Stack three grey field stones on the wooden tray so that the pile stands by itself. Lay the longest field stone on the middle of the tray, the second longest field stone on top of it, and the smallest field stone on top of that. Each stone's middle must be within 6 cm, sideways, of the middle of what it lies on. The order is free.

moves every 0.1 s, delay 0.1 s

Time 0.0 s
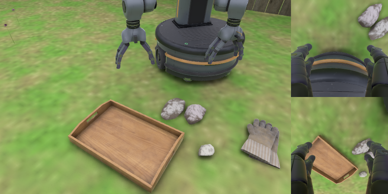C541 R485625460500600500598500522152t522413676i522587676m478587676r478413676e470505552 L603631479500600500402500478151t522588676i522412676m478412676r478588676e632532577

hold
Le508502498
Le521504495
Le529505492
Le531504490
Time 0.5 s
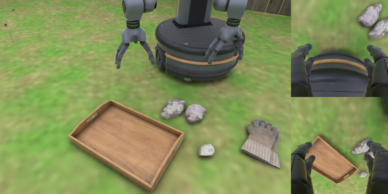C541 R485626460500600500598500522152t522413676i522587676m478587676r478413676e470505552 L603631479500600500402500478151t522588676i522412676m478412676r478588676e636533576

Le530503488
Le530502487
Le529501486
Le528500485
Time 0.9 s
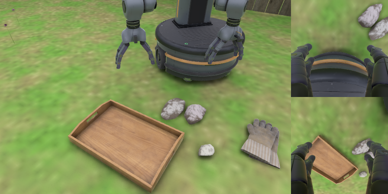C541 R485626460500600500598500522152t522413676i522587676m478587676r478413676e470505552 L603631479501600500402501478151t522588676i522412676m478412676r478588676e649535571

Le527498484
Le526497482
Le526496481
Le524495480
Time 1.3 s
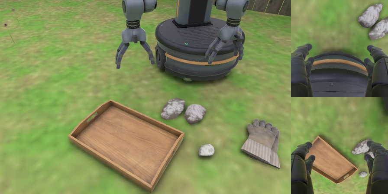C541 R485626460500600500598500522152t522413676i522587676m478587676r478413676e470505552 L603631479501600500402501478151t522588676i522412676m478412676r478588676e661534564

Le523494480
R503496499500501500500t500507500i500494500m500494500r500506500 L502495498e521494483
R509488495500505500500t500512500i500488500m500488500r500512500 L507485496e517495491
R517480491500509500500t500511500i500489500m500489500r500511500 L511473492e515495498
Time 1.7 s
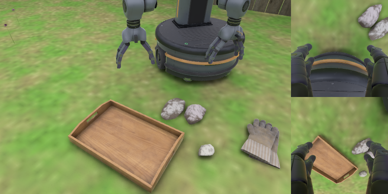C541 R486624460500600500598500520148t522417676i522583676m478583676r478416676e470505553 L604629478500600499402500478151t522588676i522412676m478412676r478588676e671532556

R522474489500512500500t500508499i500490499m500490499r500511499 L515464489e516495499
R526469487500514500500t500506500i500496500m500496500r500504500 L519459487e517494498
R529466485500515500500i500496500m500496500r500504500 L520456487e517494497
R530465484500516500500t500500501i500491501m500491501r500509501 L520454486e516493496
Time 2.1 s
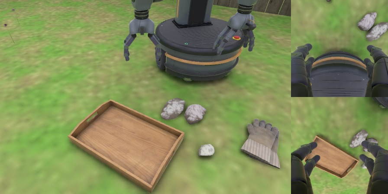C541 R496612455500600500600500501125t522428676i522572676m478572676r478428676e472507553 L611613474500600499402500478151t522588676i522412676m478412676r478588676e679529555

R531465485501517500500t500497500i500499500m500499500r500501500 L520453486e514493494
R530464484500516500500t500502500i500496500m500496500r500504500 L520453486e513493493
R530465484500516500500t500502499i500503499m500503499r500496499 L521453486e512494492
R530465485500516500500 L521453486e510493490
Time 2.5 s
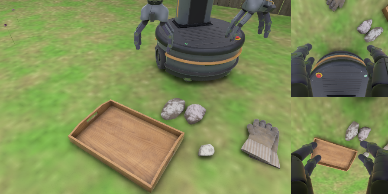C541 R510596448499600500597500476120t522429676i522567676m478567676r478433676e478512551 L620592468500600499402500478151t522588676i522412676m478412676r478588676e686526554

R531464485500516499500 L520453485e509493489
R530465485501516499500 L520454485e512490485
R528468485501515500500 L519456487e514489483
R526470486500513500500 L517460488e510491485
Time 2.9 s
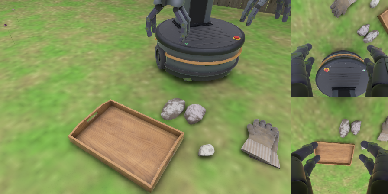C541 R523581441500600500588500453121t522430676i522570676m478570676r478430676e485519544 L629571461500600499402500478151t522588676i522412676m478412676r478588676e691522549

R521475490500511500500 L515467490
R515482493500508500500 L511476492
R508492496 L505488496
hold
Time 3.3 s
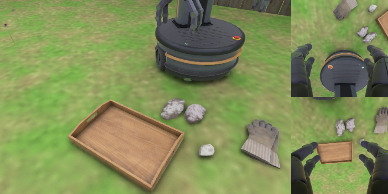C541 R531571437499600500580500440121t522430676i522570676m478570676r478430676e491523536 L635559458500600500402500478151t522588676i522412676m478412676r478588676e695519544

R500500500500500499500
hold
hold
R499501501
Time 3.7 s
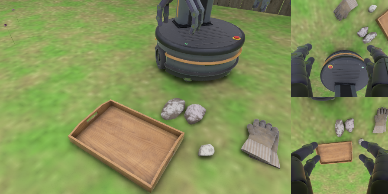C541 R531571437500600500580500440121t522430676i522570676m478570676r478430676e492523536 L635558458500600500402500478151t522588676i522412676m478412676r478588676e694519544

R499503501 L500503500
R500506500e501506499 L500506500e501505500
R501509500e501511499 L500510500e501510499
R500513500e500515499 L500512500e500514499
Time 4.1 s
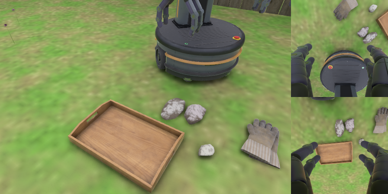C541 R531573437500600500580500440121t522430676i522570676m478570676r478430676e492524536 L635561458500600500402500478151t522588676i522412676m478412676r478588676e695520544

R500515500e500516499 L500515500e500517500
R500519500e500519499 L500519500e500519500
R500522500e500520500 L500522500e500521501
R500525500e500521500 L500524500e500521501
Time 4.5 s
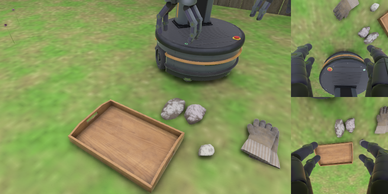C541 R531581437500600500580500440121t522430676i522570676m478570676r478430676e492531536 L635568458500600500402500478151t522588676i522412676m478412676r478588676e695527544

R500524500e500521500 L500524500e500521501
R500522500e500521500 L500523500e500521501
R500522500e500521500 L500522501e500521501
R500521500e500521500 L500520501e500521500
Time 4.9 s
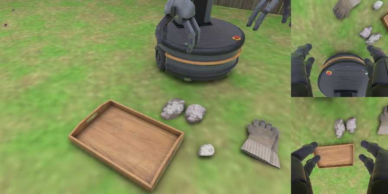C541 R531591437500600500580500440121t522430676i522570676m478570676r478430676e492541536 L635579458500600500402500478151t522588676i522412676m478412676r478588676e695537544

R500520500e500521500 L500520500e500521500
R500520500e500521500 L500520499e499521500
R500521500e500521500 L500521500e500521500
R500522500e500521500 L500521500e500521500
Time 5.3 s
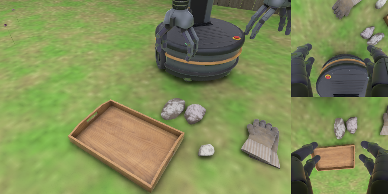C541 R531601437500600500580500440121t522430676i522570676m478570676r478430676e492550536 L635588458500600500402500478151t522588676i522412676m478412676r478588676e694546544

R500520500e500521500 L500520500e500521500
R500520500e500521500 L500521500e500521500
R500520500e500521500 L500520500e500521500
R500520500e500521500 L500519500e500520500
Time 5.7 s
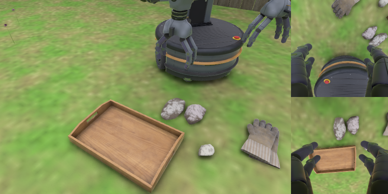C541 R531610437500600500580500440121t522430676i522570676m478570676r478430676e492559536 L635598458500600500402500478151t522588676i522412676m478412676r478588676e694555544

R500520500e500520500 L500520500e500520500
R500520500e500520500 L500521500e500520500
R500520500e500520500 L500520500e500520500
R500519500e500520500 L500519500e500520500
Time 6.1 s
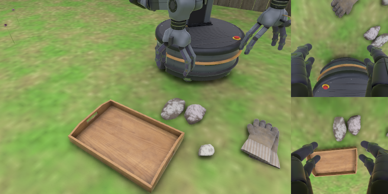C541 R531619437500600500580500440121t522430676i522570676m478570676r478430676e492568536 L635607458500600500402500478151t522588676i522412676m478412676r478588676e694564544

R500519500e500520500 L500519500e500520500
R500520500e500520500 L500521500e500520500
R500520500e500520500 L500520500e500520500
R500519501e500520500 L500519500e500520500
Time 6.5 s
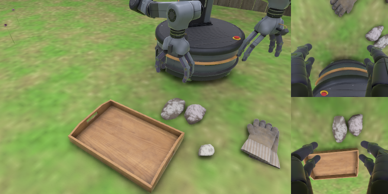C541 R531628437500600500580500440121t522430676i522570676m478570676r478430676e492577536 L635616458500600500402500478151t522588676i522412676m478412676r478588676e694573544

R500520501e500520500 L500519500e500520500
R500520500e500520499 L500519500e500520500
R500520500e500520499 L500520500e500520500
R500520500e500520499 L500520500e500520500
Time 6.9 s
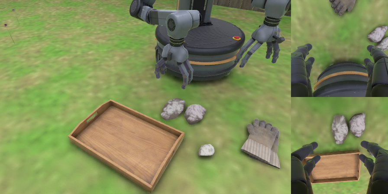C541 R531637437500600500580500440121t522430676i522570676m478570676r478430676e492586537 L635624458500600500402500478151t522588676i522412676m478412676r478588676e694582544

R500520500e500520499 L500520500e500520500
R500519500e500520499 L500519500e500520500
R500520500e501520500 L500520500e500520500
R500520500e501520500 L500520500e500520500
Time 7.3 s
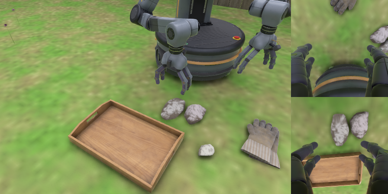C541 R531645437500600500580500440121t522430676i522570676m478570676r478430676e492595536 L635633458500600500402500478151t522588676i522412676m478412676r478588676e694591544

R500520500e500520499 L500520501e500520500
R500519500e500520499 L500520501e500520500
R500520500e500520499 L500520500e500520500
R500520500e500520500 L500520500e500520499
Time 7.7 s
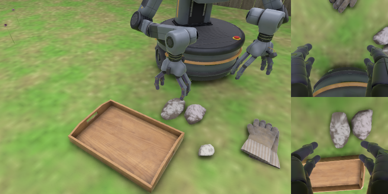C541 R531654437500600500580500440121t522430676i522570676m478570676r478430676e492604536 L635642458500600500402500478151t522588676i522412676m478412676r478588676e695600544

R500518500e500520499 L500518500e500520499
R500515500e500520499 L500515500e500520499
R500512500e500517499 L500512500e500517498
R500508500e500511499 L500509500e500511499
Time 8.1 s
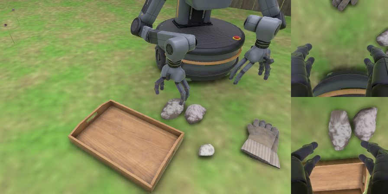C541 R531662437500600500580500440121t522430676i522570676m478570676r478430676e492613536 L635649458500600500402500478151t522588676i522412676m478412676r478588676e695609544

R500504500e500505499 L500505500e500505500
R500502500
hold
hold
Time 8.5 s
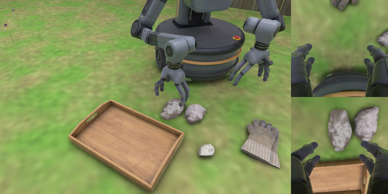C541 R531663437500600500580500440121t522430676i522570676m478570676r478430676e492616536 L635651458500600500402500478151t522588676i522412676m478412676r478588676e695612544

R500513501
R500527501
R500537500
R500539500500500500500
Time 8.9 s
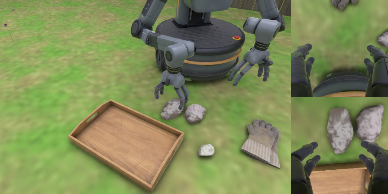C541 R531671437500600500580500440121t522430676i522570676m478570676r478430676e492616537 L635651458500600500402500478151t522588676i522412676m478412676r478588676e695612544

R500537500
R500531500
R502523502
R503515504
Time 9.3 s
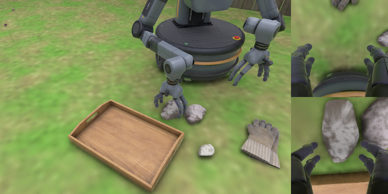C541 R531686437500600501580500440121t522430676i522570676m478570676r478430676e493617538 L635651458500600500402500478151t522588676i522412676m478412676r478588676e695612544

R506508506
R509503509
R510501512i500502500
R510501513i500504500
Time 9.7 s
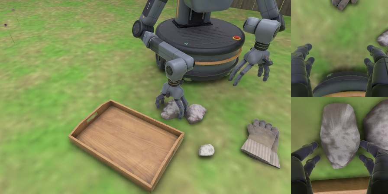C541 R534689440500600500580500440118t522430676i522566676m478570676r478430676e494617540 L635651458500600500402500478151t522588676i522412676m478412676r478588676e695612544

R510502513i500505500
R510501512i500506499
R509500511i500507499
R508500509t500505500i500503499m500495500r500505500
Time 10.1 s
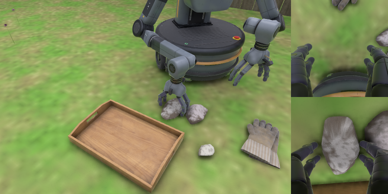C541 R537690446500600500580500440118t522430676i522567676m478570676r478430676e494617544 L635651458500600500402500478151t522588676i522412676m478412676r478588676e695612544

R505501505t500513500i500502499m500487500r500513500
R503502502m500487500r500513500
Rt500509500i500501500m500499500r500513500
Ri500502500r500513500
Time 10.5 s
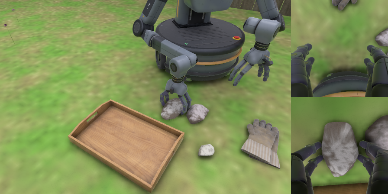C541 R539690447500600500580500440106t522442676i522566676m478563675r478439675e494617545 L635651458500600500402500478151t522588676i522412676m478412676r478588676e695612544

Rt500503500r500501500
Rt500505500
Rt500497500i500499500m500498500r500502500
Rt500504501i500484501m500483501r500519500
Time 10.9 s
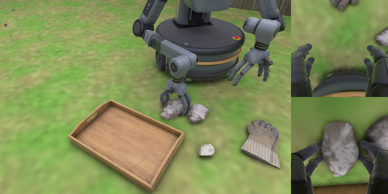C541 R539690447500600500580500440104t522444676i522568676m478565675r478440675e494617545 L635651458500600500402500478151t522588676i522412676m478412676r478588676e695612544

Rt500516500i500467500m500467499r500534497
Rt500526497i500456496m500456495r500545493
Ri500465497m500456495r500545493
R499499500m500456494r500544492
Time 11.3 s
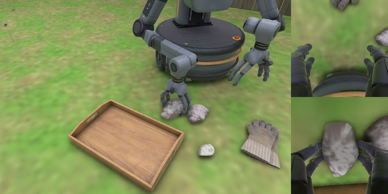C541 R539690447501600500580499440094t522446676i522559676m478562676r478442676e494617545 L635651458500600500402500478151t522588676i522412676m478412676r478588676e695612544

R499494500
R499487500m500457495
R499479499
R499472498e500500499
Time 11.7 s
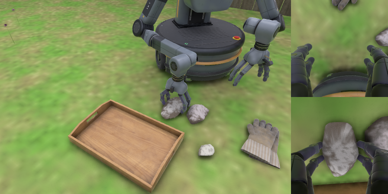C541 R539687448500600501580500440094t522446676i522559676m478562676r478443676e494617545 L635651458500600500402500478151t522588676i522412676m478412676r478588676e695612544

R497467497m500456494
R496466495
R494469494
R493474493
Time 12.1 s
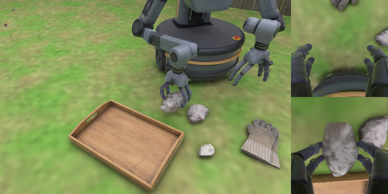C541 R538674446501600500580500440094t522446676i522559676m478562676r478443676e493617544 L635651458500600500402500478151t522588676i522412676m478412676r478588676e695612544

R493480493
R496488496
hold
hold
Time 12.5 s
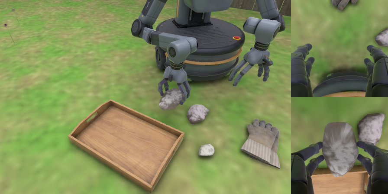C541 R535668444500600501580500440094t522446676i522559676m478562676r478443676e492616542 L635651458500600500402500478151t522588676i522412676m478412676r478588676e695612544

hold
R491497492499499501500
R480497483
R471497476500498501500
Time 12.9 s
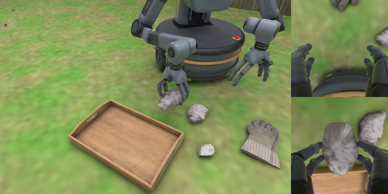C541 R533668442500600500581500441094t522446676i522559676m478562676r478443676e492616541 L635651458500600500402500478151t522588676i522412676m478412676r478588676e695612544

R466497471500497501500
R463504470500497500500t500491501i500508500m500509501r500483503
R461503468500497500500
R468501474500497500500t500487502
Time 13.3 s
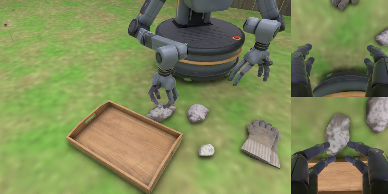C541 R518668429500600501583501444057t522460675i522536675m478532674r478470673e488613533 L635651458500600500402500478151t522588676i522412676m478412676r478588676e695612544

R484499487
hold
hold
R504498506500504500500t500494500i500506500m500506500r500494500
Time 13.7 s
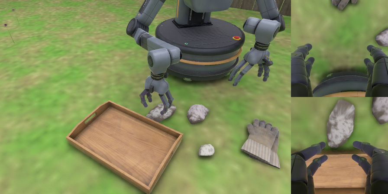C541 R511668424500600501584501446076t522452676i522547676m478547676r478453675e486611528 L635651458500600500402500478151t522588676i522412676m478412676r478588676e695612544

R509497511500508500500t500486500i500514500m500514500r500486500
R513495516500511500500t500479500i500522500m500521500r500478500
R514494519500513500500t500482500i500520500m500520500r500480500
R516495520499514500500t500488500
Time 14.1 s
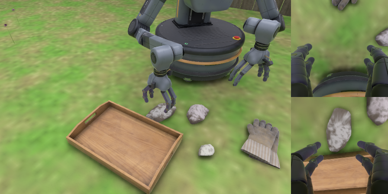C541 R516666429500600501576501436110t522435676i522564676m478564676r478436676e488613531 L635651458500600500402500478151t522588676i522412676m478412676r478588676e695612544

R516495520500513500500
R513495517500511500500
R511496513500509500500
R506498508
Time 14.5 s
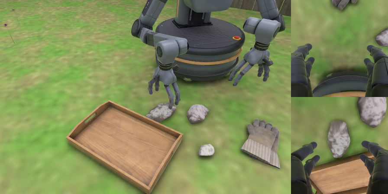C541 R522664437500600499563500422126t522427676i522572676m478572676r478428676e492616539 L635651458500600500402500478151t522588676i522412676m478412676r478588676e695612544

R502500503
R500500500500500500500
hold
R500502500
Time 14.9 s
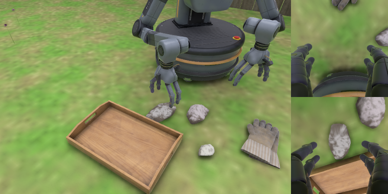C541 R523664438500600500561500421126t522427676i522572676m478572676r478428676e493617541 L635651458500600500402500478151t522588676i522412676m478412676r478588676e695612544

R500513500
R500526500
R500536500
R500540500
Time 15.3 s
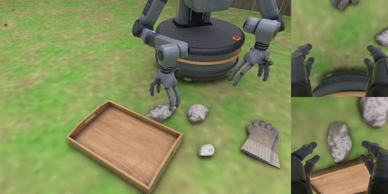C541 R523672438500600500561500421126t522427676i522572676m478572676r478428676e494617541 L635651458500600500402500478151t522588676i522412676m478412676r478588676e695612544

R500538500
R500532500
R500522501
R500513501t500506500i500496500m500496500r500505500
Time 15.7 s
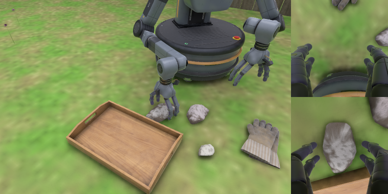C541 R523687438500600500561500421126t522427676i522572676m478572676r478428676e495618542 L635651458500600500402500478151t522588676i522412676m478412676r478588676e695612544

R500506500t500513500i500488500m500488500r500513500
R500503500i500488500m500488500r500513500
Rt500508500i500488500m500488500r500513500
Ri500488500m500488500r500501500
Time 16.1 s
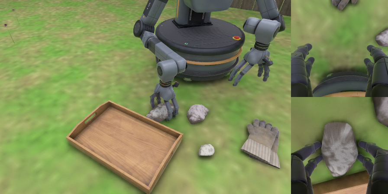C541 R523690438500600500561500421105t522439676i522562676m478563676r478438675e495618543 L635651458500600500402500478151t522588676i522412676m478412676r478588676e695612544

Rt500503500i500488500m500501500
Rt500505500i500500501m500501500
Rt500497500i500499500m500498500r500504501
Rt500507500i500483499m500481500r500519500
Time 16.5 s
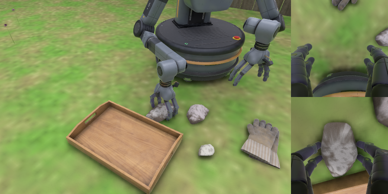C541 R523690438500600500561500421097t522442676i522558676m478562676r478437675e495618543 L635651458500600500402500478151t522588676i522412676m478412676r478588676e695612544

Rt500518499i500466496m500465497r500534498
Rt500527497i500457492m500456493r500545494
R500500500
R500497500
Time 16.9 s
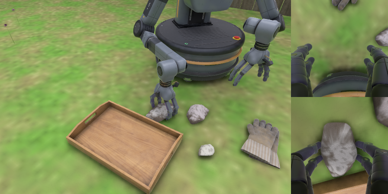C541 R523690438500600500561500421093t522442676i522554676m478558676r478438676e495618543 L635651458500600500402500478151t522588676i522412676m478412676r478588676e695612544

R500493500i500460493r500545494
R500486500
R499478498
R499472497
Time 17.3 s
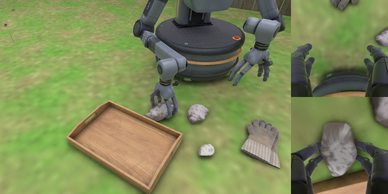C541 R523686439500600500561500421093t522442676i522554676m478557676r478438676e495618543 L635651458500600500402500478151t522588676i522412676m478412676r478588676e695612544

R498467497
R496466495
R494469493
R494474493
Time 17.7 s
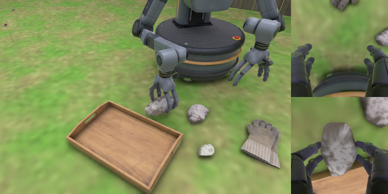C541 R521674437500600500561500421093t522442676i522554676m478557676r478438676e493617541 L635651458500600500402500478151t522588676i522412676m478412676r478588676e695612544

R493479493
R495488496
R499495499
hold
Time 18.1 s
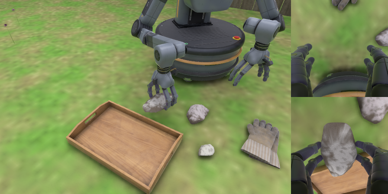C541 R519668435500600500561500421093t522442676i522554676m478557676r478438676e492616539 L635651458500600500402500478151t522588676i522412676m478412676r478588676e695612544

hold
R493497493500496501500
R485497486500492501500
R478497479499489501500e491493484
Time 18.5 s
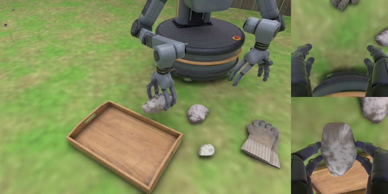C541 R517668433500600500564500423093t522442676i522554676m478557676r478438676e492616537 L635651458500600500402500478151t522588676i522412676m478412676r478588676e695612544

R475498476499486501500
R471498474500484501500
R470497473500484501500
R470497472499484501500
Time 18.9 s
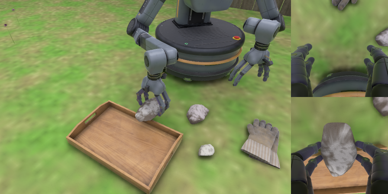C541 R506668422499600501580501439093t522442676i522554676m478557676r478438676e487612529 L635651458500600500402500478151t522588676i522412676m478412676r478588676e695612544

R471497472499484501500
R471497473499484501500
R470496473499484501500
R470497473499483501500
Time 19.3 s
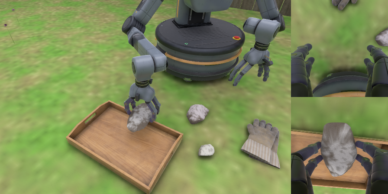C541 R493668410498600501592502461093t522442676i522554676m478557676r478438676e481605518 L635651458500600500402500478151t522588676i522412676m478412676r478588676e695612544

R471497472499484501500
R473499474499485501500
R474502476499486501500
R480509481499489501500
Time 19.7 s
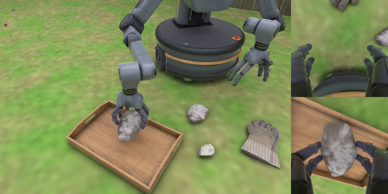C541 R480669398498600501599502485093t522442676i522554676m478557676r478438676e480599507 L635651458500600500402500478151t522588676i522412676m478412676r478588676e695612544

R486516486499492501500
R493523493499495501500
R497526497
R500524499
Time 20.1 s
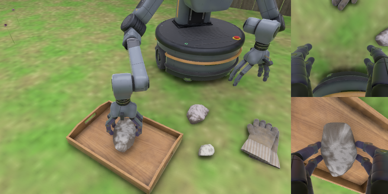C541 R474678393497600501600503496093t522442676i522554676m478557676r478438676e482597500 L635651458500600500402500478151t522588676i522412676m478412676r478588676e695612544

R501518500
R500510500
R501505500499500500500
R501501500
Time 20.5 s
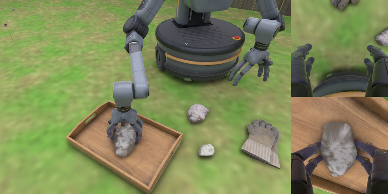C541 R474686393497600501600503496093t522442676i522554676m478557676r478438676e486599498 L635651458500600500402500478151t522588676i522412676m478412676r478588676e695612544

hold
hold
hold
R500499500t500513500i500479499m500479499r500523500
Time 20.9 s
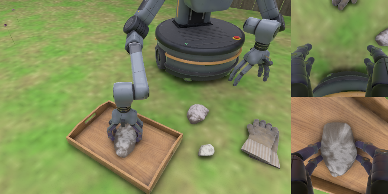C541 R475687393498600500600502496093t522442676i522554676m478557676r478438676e486599498 L635651458500600500402500478151t522588676i522412676m478412676r478588676e695612544

Rt500499500i500500501m500500501r500500501
R500498500t500499500i500501500m500501500r500499500
Rt500498500i500503500m500503500r500498500
Rt500497500i500503500m500503500r500497500
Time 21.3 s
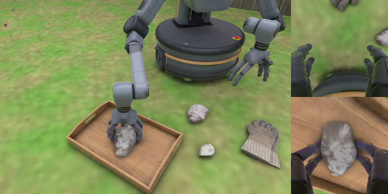C541 R475687393498600500600502496097t523440676i522556676m478560676r478436676e486599498 L635651458500600500402500478151t522588676i522412676m478412676r478588676e695612544

Rt500493500i500511500m500507500r500493500
Rt500486500i500517500m500514500r500487500
Rt500489500m500511500r500491500
Rr500497500
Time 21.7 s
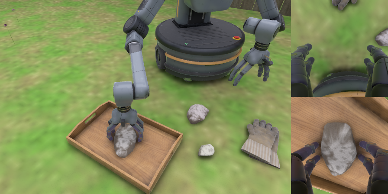C541 R475686393497600500600503496121t523429676i522569676m478570677r478427676e486599498 L635651458500600500402500478151t522588676i522412676m478412676r478588676e695612544

hold
Rt499500500
hold
hold
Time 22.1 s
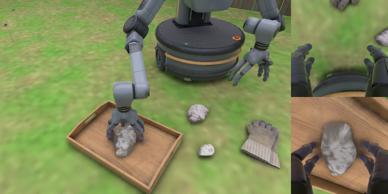C541 R475687393497600500600503496129t522426676i522573676m478573677r478426676e486599498 L635651458500600500402500478151t522588676i522412676m478412676r478588676e695612544

R500496500
R500489500
R503478501500500499500t500504500i500496500m500497500r500504500
R508467503
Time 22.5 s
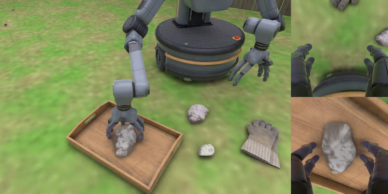C541 R475683393497600500600503496129t522426676i522573676m478573677r478426676e485599499 L635651458500600500402500478151t522588676i522412676m478412676r478588676e695612544

R515463506500501499500
R525466511500503498500t500510501i500485502m500485502r500515502
R535476516501505498500t500501500i500496500m500497500r500504500e498508515
R543487519501507499500t500508501i500486501m500487501r500514501
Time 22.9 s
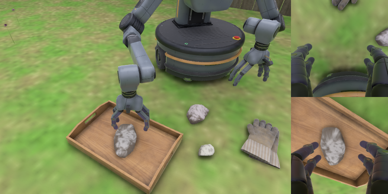C541 R483668397499600499600501493111t522434677i522564677m478564677r478436677e480598504 L635651458500600500402500478151t522588676i522412676m478412676r478588676e695612544

R548495521501508499500t500496499i500507498m500507498r500493498
R551497522501509499500i500508499r500493499
R551498522501510500500
R551500522501509500500
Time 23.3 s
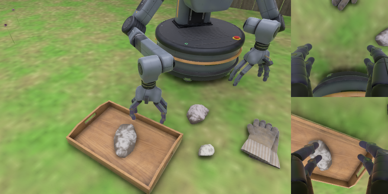C541 R505666406500600500598500480117t522432676i522567676m478567676r478433676e482603511 L635651458500600500402500478151t522588676i522412676m478412676r478588676e695612544

R550499521500509499500
R550499522500509499500
R550498521501509500500e521516508
R550499522501509500500
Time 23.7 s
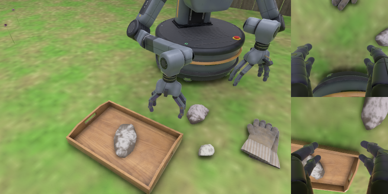C541 R527665416500600499594500466120t522431676i522569676m478569676r478431676e488610516 L635651458500600500402500478151t522588676i522412676m478412676r478588676e695612544

R550499522501510499500
R550499522500510499500
R550498521500509500500
R550498521501509500500
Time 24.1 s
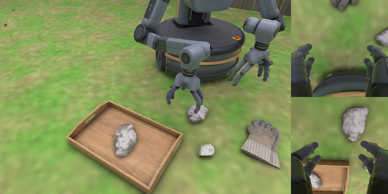C541 R549664426500600500588500452120t522431676i522569676m478569676r478431676e498616520 L635651458500600500402500478151t522588676i522412676m478412676r478588676e695612544

R546498519500508500500
R538499517500507500500
R526499511500504499500
R512500505
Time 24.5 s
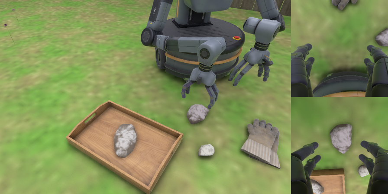C541 R567664434499600500581500442120t522431676i522569676m478569676r478431676e508621521 L635651458500600500402500478151t522588676i522412676m478412676r478588676e695612544

hold
R499500500501500500500
R499500500
R500500500
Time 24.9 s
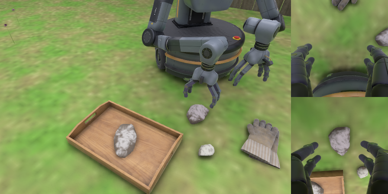C541 R569664434500600500581500442120t522431676i522569676m478569676r478431676e510621521 L635651458500600500402500478151t522588676i522412676m478412676r478588676e695612544

R500507500
R500520500500501500500
R500532500
R500539500
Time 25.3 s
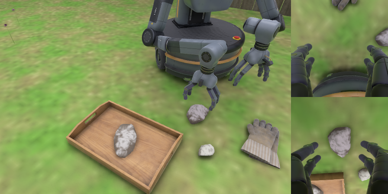C541 R569670434500600501581501441120t522431676i522569676m478569676r478431676e510622522 L635651458500600500402500478151t522588676i522412676m478412676r478588676e695612544

R500539500
R500535500499501499500
R500527500
R500518501
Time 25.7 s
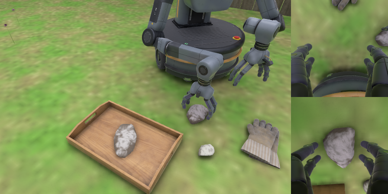C541 R569686434500600501580500440120t522431676i522569676m478569676r478431676e510622524 L635651458500600500402500478151t522588676i522412676m478412676r478588676e695612544

R500509500t500511500i500492500m500491500r500508500
R500504500t500515500i500488500m500487500r500512500
R500501500t500512500i500488500m500487500r500512500
Rt500496500i500488500m500487500r500512500
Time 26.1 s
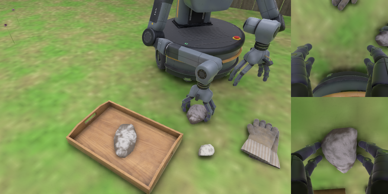C541 R568690434500600500580500440103t522440676i522562676m478561676r478437676e510622524 L635651458500600500402500478151t522588676i522412676m478412676r478588676e695612544

R501501500500500500500t500493500i500488500m500499500r500512500
Ri500501500r500512500
Rt500505500i500493500m500492500r500506500
Rt500518500i500477498m500475498r500521498
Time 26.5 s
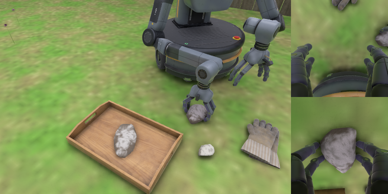C541 R569690434500600500580500440104t522434676i522556676m478559676r478446676e510622524 L635651458500600500402500478151t522588676i522412676m478412676r478588676e695612544

Rt500528498i500462494m500460494r500536494
Rt500529498i500459492m500458493r500540492
hold
R499499501
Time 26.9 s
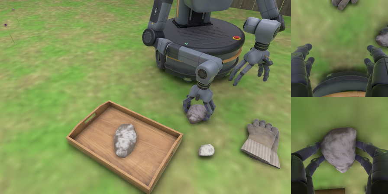C541 R569690434500600500580500440096t522439676i522554676m478555676r478447676e510622524 L635651458500600500402500478151t522588676i522412676m478412676r478588676e695612544

R499496501
R500490500
R500482499e502501500
R499474498
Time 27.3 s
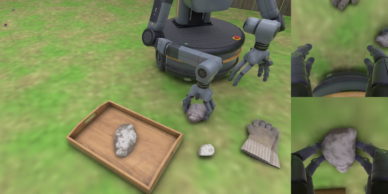C541 R569688434500600500580500440096t522439676i522554676m478555676r478447676e510622525 L635651458500600500402500478151t522588676i522412676m478412676r478588676e695612544

R498468498
R496466497
R494467496
R492472496
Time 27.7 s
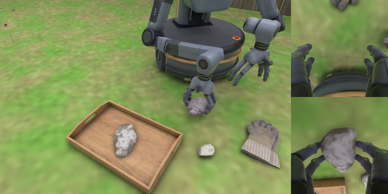C541 R567675434500600500580500440096t522439676i522554676m478555676r478447676e509622524 L635651458500600500402500478151t522588676i522412676m478412676r478588676e695612544

R491477496
R493484497
R497491498
hold
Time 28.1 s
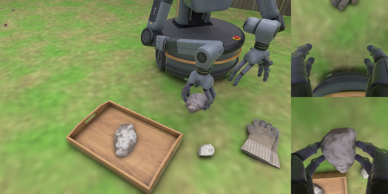C541 R564667432500600500580500440096t522439676i522554676m478555676r478447676e508621522 L635651458500600500402500478151t522588676i522412676m478412676r478588676e695612544

hold
hold
R488498494499500500500
R476498489
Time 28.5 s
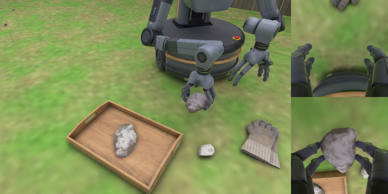C541 R564667432500600500580500440096t522439676i522554676m478555676r478447676e508621522 L635651458500600500402500478151t522588676i522412676m478412676r478588676e695612544

R465498484498500499500
R460497481
R455497479498500499500
R453498479497500500500
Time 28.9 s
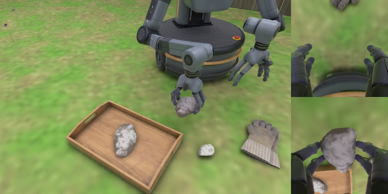C541 R548668424501600498580498441096t522439676i522554676m478555676r478447676e502619522 L635651458500600500402500478151t522588676i522412676m478412676r478588676e695612544

R452498479497500500500
R452497478497500499500
R452497477
R452498478498500500500
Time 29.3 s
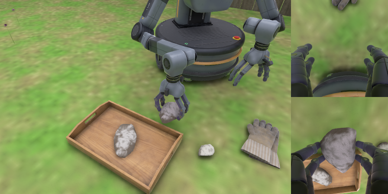C541 R527668414503600494580494441096t522439676i522554676m478555676r478447676e494615521 L635651458500600500402500478151t522588676i522412676m478412676r478588676e695612544

R452497478497500500500e490492494
R452497478497501500500
R453497478497501500500
R453497478497500499500
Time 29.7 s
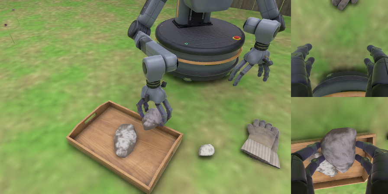C541 R506669404504600491580492441096t522439676i522554676m478555676r478447676e489611518 L635651458500600500402500478151t522588676i522412676m478412676r478588676e695612544

R453497478497500499500
R453497479497500500500
R457500481
R462504482498500500500
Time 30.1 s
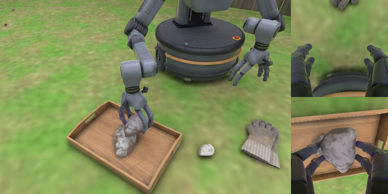C541 R485669394505599488580488441096t522439676i522554676m478555676r478447676e485606512 L635651458500600500402500478151t522588676i522412676m478412676r478588676e695612544

R471510487498500500500
R480513492
R491516496
R497515498
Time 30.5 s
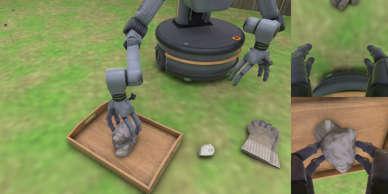C541 R474675389506599486580487442096t522439676i522554676m478555676r478447676e484602506 L635651458500600500402500478151t522588676i522412676m478412676r478588676e695612544

R500511500499500500500
R501505500
R501500500
R500498500
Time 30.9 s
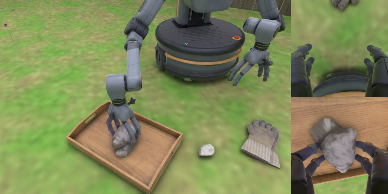C541 R474680389506599486580486442096t522439676i522554676m478555676r478447676e486603505 L635651458500600500402500478151t522588676i522412676m478412676r478588676e695612544

hold
hold
R500499500t500514500i500480498m500479498r500521498
R500498500t500501500i500500501m500500501r500501500
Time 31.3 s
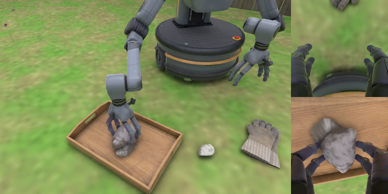C541 R474680389506599485580487442096t522439676i522554676m478555676r478447676e486603505 L635651458500600500402500478151t522588676i522412676m478412676r478588676e695612544

Rt500499500i500501500m500501500r500499500
Rt500497500i500502500m500502500r500498500
Rt500496500i500503500m500503500r500497500
Rt500493500i500510500m500508500r500489500
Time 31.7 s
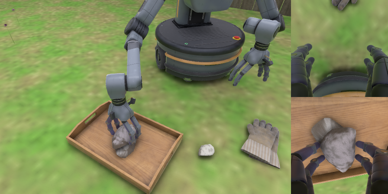C541 R474680389506599485580486442101t522436676i522556676m478558676r478445676e486603505 L635651458500600500402500478151t522588676i522412676m478412676r478588676e695612544

Rt500491500i500515500m500513500r500485500
Rt500495500
hold
hold
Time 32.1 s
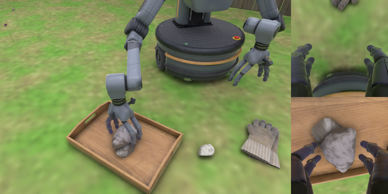C541 R474680389506599485580486442123t522428676i522570676m478570676r478431676e486603505 L635651458500600500402500478151t522588676i522412676m478412676r478588676e695612544

hold
hold
hold
R500499500
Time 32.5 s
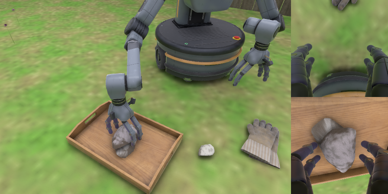C541 R474680389506599485580486442123t522429676i522571676m478571676r478430676e486603505 L635651458500600500402500478151t522588676i522412676m478412676r478588676e695612544

R500493501
R500485502t500506500i500497500m500496500r500505500
R502476502502500501500t500513500i500489500m500488500r500513500
R506471502505500502500i500489500
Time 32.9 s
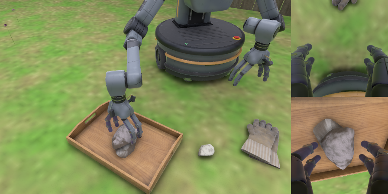C541 R474676390506599486580487442119t522432676i522569676m478569676r478432676e485603506 L635651458500600500402500478151t522588676i522412676m478412676r478588676e695612544

R515469499507500503500t500508500i500489500m500488500r500513500
R524473496509500504500i500489500m500488500r500512500
R535482493507499503500t500503500i500489500m500490500r500505500
R544490493503499502500t500505500i500495500m500495500r500505500
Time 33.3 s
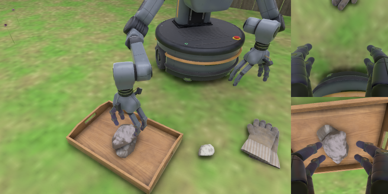C541 R482663389501600496580497441094t522442676i522555676m478553676r478448676e485600501 L635651458500600500402500478151t522588676i522412676m478412676r478588676e695612544

R549498493500499501500t500508500i500495500m500497500
R551500493497498500500t501500500i500495500m500494500r500506500
R553502493497498500500t500509500i500480498m500481498r500519498
R553501493497498500500t500503500i500496500m500496500r500504500
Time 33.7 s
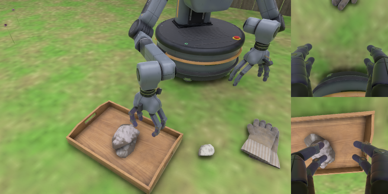C541 R503662386499600495582498443081t522447676i522548676m478547676r478453676e492603497 L635651458500600500402500478151t522588676i522412676m478412676r478588676e695612544

R552501492496498500500t500514498i500488498m500489498r500511498
R552502493496498500500t500499500i500510501m500510501r500490501
R552502493497498500500
R552501492497498500500i500510501
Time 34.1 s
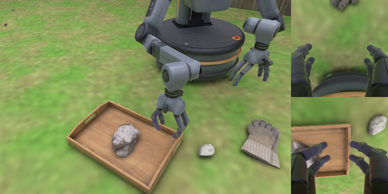C541 R527663383499599490584495445067t522455675i522542676m478541676r478459675e501606495 L635651458500600500402500478151t522588676i522412676m478412676r478588676e695612544

R552502493496498500500
R553501493496498500500
R552501493497499501500
R550501493497499501500
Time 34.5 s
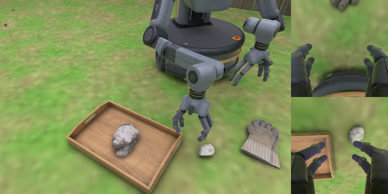C541 R550664379498599485585493448078t522452676i522548676m478548676r478452676e512608491 L635651458500600500402500478151t522588676i522412676m478412676r478588676e695612544

R543502494497498500500
R533501495497498500500
R519500497
hold
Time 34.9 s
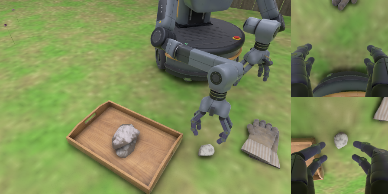C541 R567664377498598481586492450078t522452676i522548676m478548676r478452676e522608487 L635651458500600500402500478151t522588676i522412676m478412676r478588676e695612544

hold
hold
R498504499500495500500t500497500i500503500m500503500r500497500
R498509498500490500500
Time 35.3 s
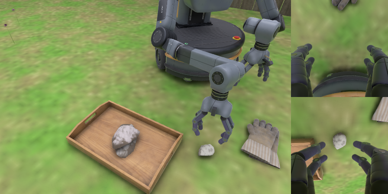C541 R567664377498598481587492451078t522452676i522548676m478548676r478452676e523608486 L635651458500600500402500478151t522588676i522412676m478412676r478588676e695612544

R497513498500487499500t500498500
R497517497500485499500
R498524496500487500500
R499528494500491500500
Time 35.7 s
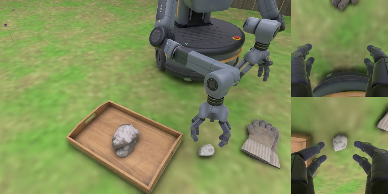C541 R566671375502598481595492469083t522449676i522551676m478550676r478450676e520608486 L635651458500600500402500478151t522588676i522412676m478412676r478588676e695612544

R500531494500495500500
R501530494499498500500
R501524495
R501515497t500504500i500496500m500496500r500504500
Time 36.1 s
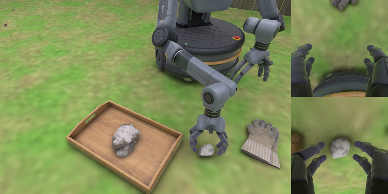C541 R567685373504598482597492476083t522449676i522551676m478550676r478449676e523607485 L635651458500600500402500478151t522588676i522412676m478412676r478588676e695612544

R500507499t500512500i500488500m500488500r500512500
Rt500512500r500512500
R500500500t500512500i500488500m500488500r500512500
Rt500512500i500500499m500488500r500512500
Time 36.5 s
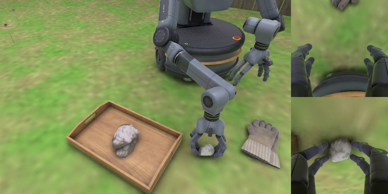C541 R567687372504598481597492476062t522460676i522542676m478540676r478460676e525607484 L635651458500600500402500478151t522588676i522412676m478412676r478588676e695612544

Rt500512500i500501500m500487500r500499500
Rt500503499i500493499m500494499r500506499
Rt500510496i500476495m500480494r500519495
Rt500519493i500465490m500468488r500532490
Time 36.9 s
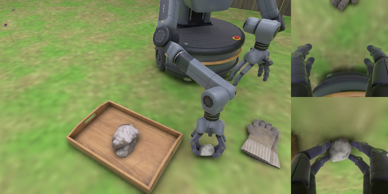C541 R567687372504598481597492476055t522466676i522541676m478536677r478461676e525607484 L635651458500600500402500478151t522588676i522412676m478412676r478588676e695612544

Rt500523492i500464489m500465487r500536488
Rm500467488
hold
R500497500
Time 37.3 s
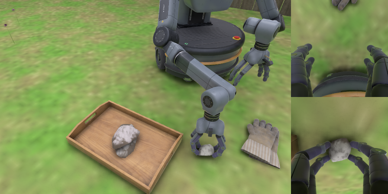C541 R566688372504598481597492476052t523467676i522538676m478534676r478462676e525607484 L635651458500600500402500478151t522588676i522412676m478412676r478588676e695612544

R500493500
R500485499
R500480499
R498474500
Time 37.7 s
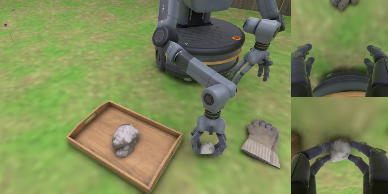C541 R567683372504598481597492476052t523467676i522538676m478534676r478462676e524607484 L635651458500600500402500478151t522588676i522412676m478412676r478588676e695612544

R496471501
R494470501
R492472501
R491476501
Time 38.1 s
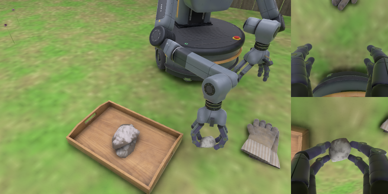C541 R565671373504598481597492476052t523467676i522538676m478534676r478462676e520606485 L635651458500600500402500478151t522588676i522412676m478412676r478588676e695612544

R492481502
R494490502
R498496500
hold
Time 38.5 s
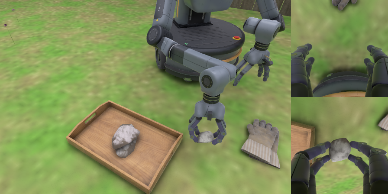C541 R561665373504598481597492476052t523467676i522538676m478534676r478462676e517606485 L635651458500600500402500478151t522588676i522412676m478412676r478588676e695612544

hold
R488497502
R474496504
R463494506
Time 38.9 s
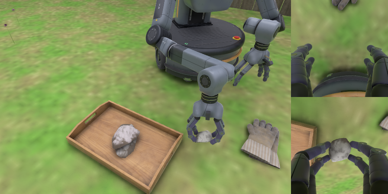C541 R558665374503598481597492476052t523467676i522538676m478534676r478462676e516606485 L635651458500600500402500478151t522588676i522412676m478412676r478588676e695612544

R457494508501500500500
R452493508
R451492508
R450492508501500501500e476497514
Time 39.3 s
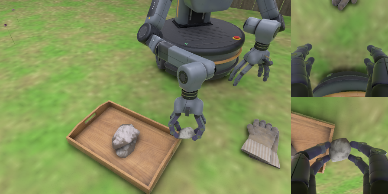C541 R539662377504598481597492476052t523467676i522538676m478534676r478462676e504605491 L635651458500600500402500478151t522588676i522412676m478412676r478588676e695612544

R450493508
R449495509
R449495509
R450497509501500501500
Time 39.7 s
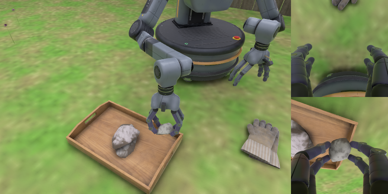C541 R516660381503598482597493476052t523467676i522538676m478534676r478462676e493603497 L635651458500600500402500478151t522588676i522412676m478412676r478588676e695612544

R449498508
R449499508
R450499509501501500500
R453501509
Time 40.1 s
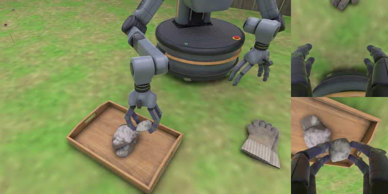C541 R494659384502599483597493476052t523467676i522538676m478534676r478462676e483600503 L635651458500600500402500478151t522588676i522412676m478412676r478588676e695612544

R456504507501500501500
R465509505
R476513505i501466490m501467488r501535489
R487515503
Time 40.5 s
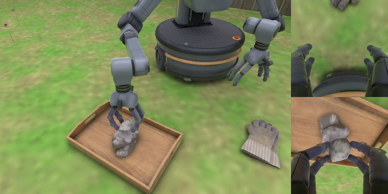C541 R477663387502599484597494475052t523467676i522538676m478534676r478462676e478596506 L635651458500600500402500478151t522588676i522412676m478412676r478588676e695612544

R494515501i501466490m501467488r501535489
R499511500i501466490m501467488r501535489
R500506500i501466490m501467488r501535489
R500502500i501466490m501467488r501535489
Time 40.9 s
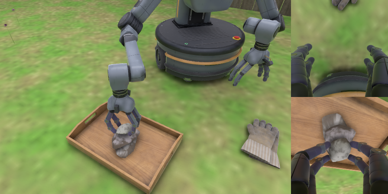C541 R474669388502599484597494475052t523467676i522538676m478534676r478462676e478597506 L635651458500600500402500478151t522588676i522412676m478412676r478588676e695612544

Ri501466490m501467488r501535489
Ri501466490m501467488r501535489
Ri501466490m501467488r501535489
Rt499517495i501474493m501474492r501527493
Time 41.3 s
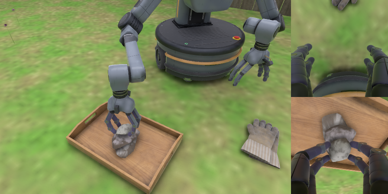C541 R474669388502599484597494475052t523467676i522538676m478534676r478462676e478597506 L635651458500600500402500478151t522588676i522412676m478412676r478588676e695612544

Rt500506498i500491498m500491498r500510498
Rt500499500i500501500m500501500r500499500
Rt500498500i500502500m500502500r500498500
Rt500497500i500503500m500503500r500497500
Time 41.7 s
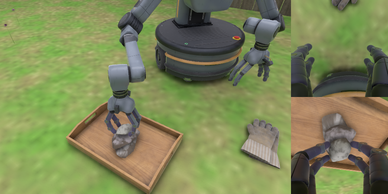C541 R474669388502599484597494475056t523466676i522540676m478536676r478460676e478597506 L635651458500600500402500478151t522588676i522412676m478412676r478588676e695612544

R500499500t500496500i500503500m500504500r500496500
Rt500487500i500512500m500513500r500488500
Rt500485500i500512500m500514500r500488500
Ri500508500r500493500
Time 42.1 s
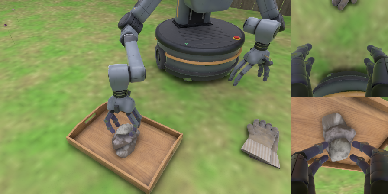C541 R474669388502599484597494475072t523457676i522547676m478544676r478453676e478597506 L635651458500600500402500478151t522588676i522412676m478412676r478588676e695612544

Rt499495500i500502500
R500498500
R500492501
R501485504t500496500i500504500m500504500r500496500
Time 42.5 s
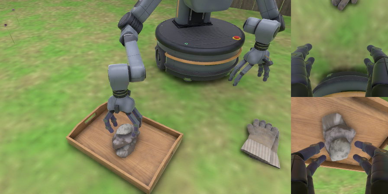C541 R474668388502599484597494475084t522449676i522552676m478551676r478448676e478597506 L635651458500600500402500478151t522588676i522412676m478412676r478588676e695612544

R503474509501500500500t500487500i500512500m500513500r500488500
R505466516503500500500t500482500i500517500m500517500r500483500
R509462524505500500500r500486500e489495512
R512462530507500500500e490495513
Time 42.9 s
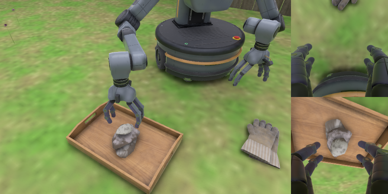C541 R476656393501599486597495475112t522434676i522565676m478565676r478435676e474595510 L635651458500600500402500478151t522588676i522412676m478412676r478588676e695612544

R513461533507500501500
R513462533508500501500
R512468529508500500500e490491507
R510475523506500500500e486484505
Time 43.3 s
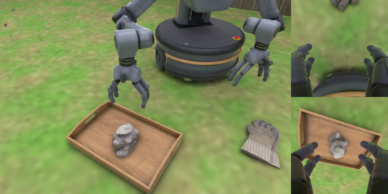C541 R481640407500600496597499475120t522430676i522569676m478569676r478431676e469592516 L635651458500600500402500478151t522588676i522412676m478412676r478588676e695612544

R506485513504499500500e489485502
Re496493499
R500500500501500499500
hold
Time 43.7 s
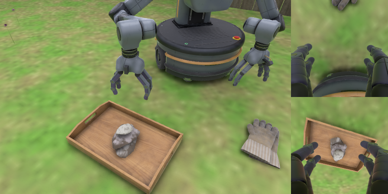C541 R483635412500600500597500475120t522430676i522569676m478569676r478431676e465588518 L635651458500600500402500478151t522588676i522412676m478412676r478588676e695612544

hold
hold
hold
hold
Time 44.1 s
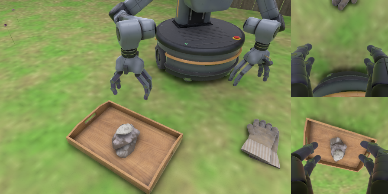C541 R483634412500600500597500475120t522430676i522569676m478569676r478431676e465588517 L635651458500600500402500478151t522588676i522412676m478412676r478588676e695612544

hold
hold
hold
hold
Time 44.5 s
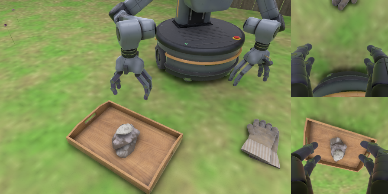C541 R483634412500600500597500475120t522430676i522569676m478569676r478431676e465588517 L635651458500600500402500478151t522588676i522412676m478412676r478588676e695612544

hold
hold
hold
hold
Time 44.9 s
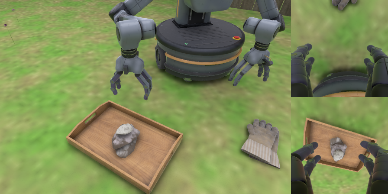C541 R483634412500600500597500475120t522430676i522569676m478569676r478431676e465588517 L635651458500600500402500478151t522588676i522412676m478412676r478588676e695612544

done
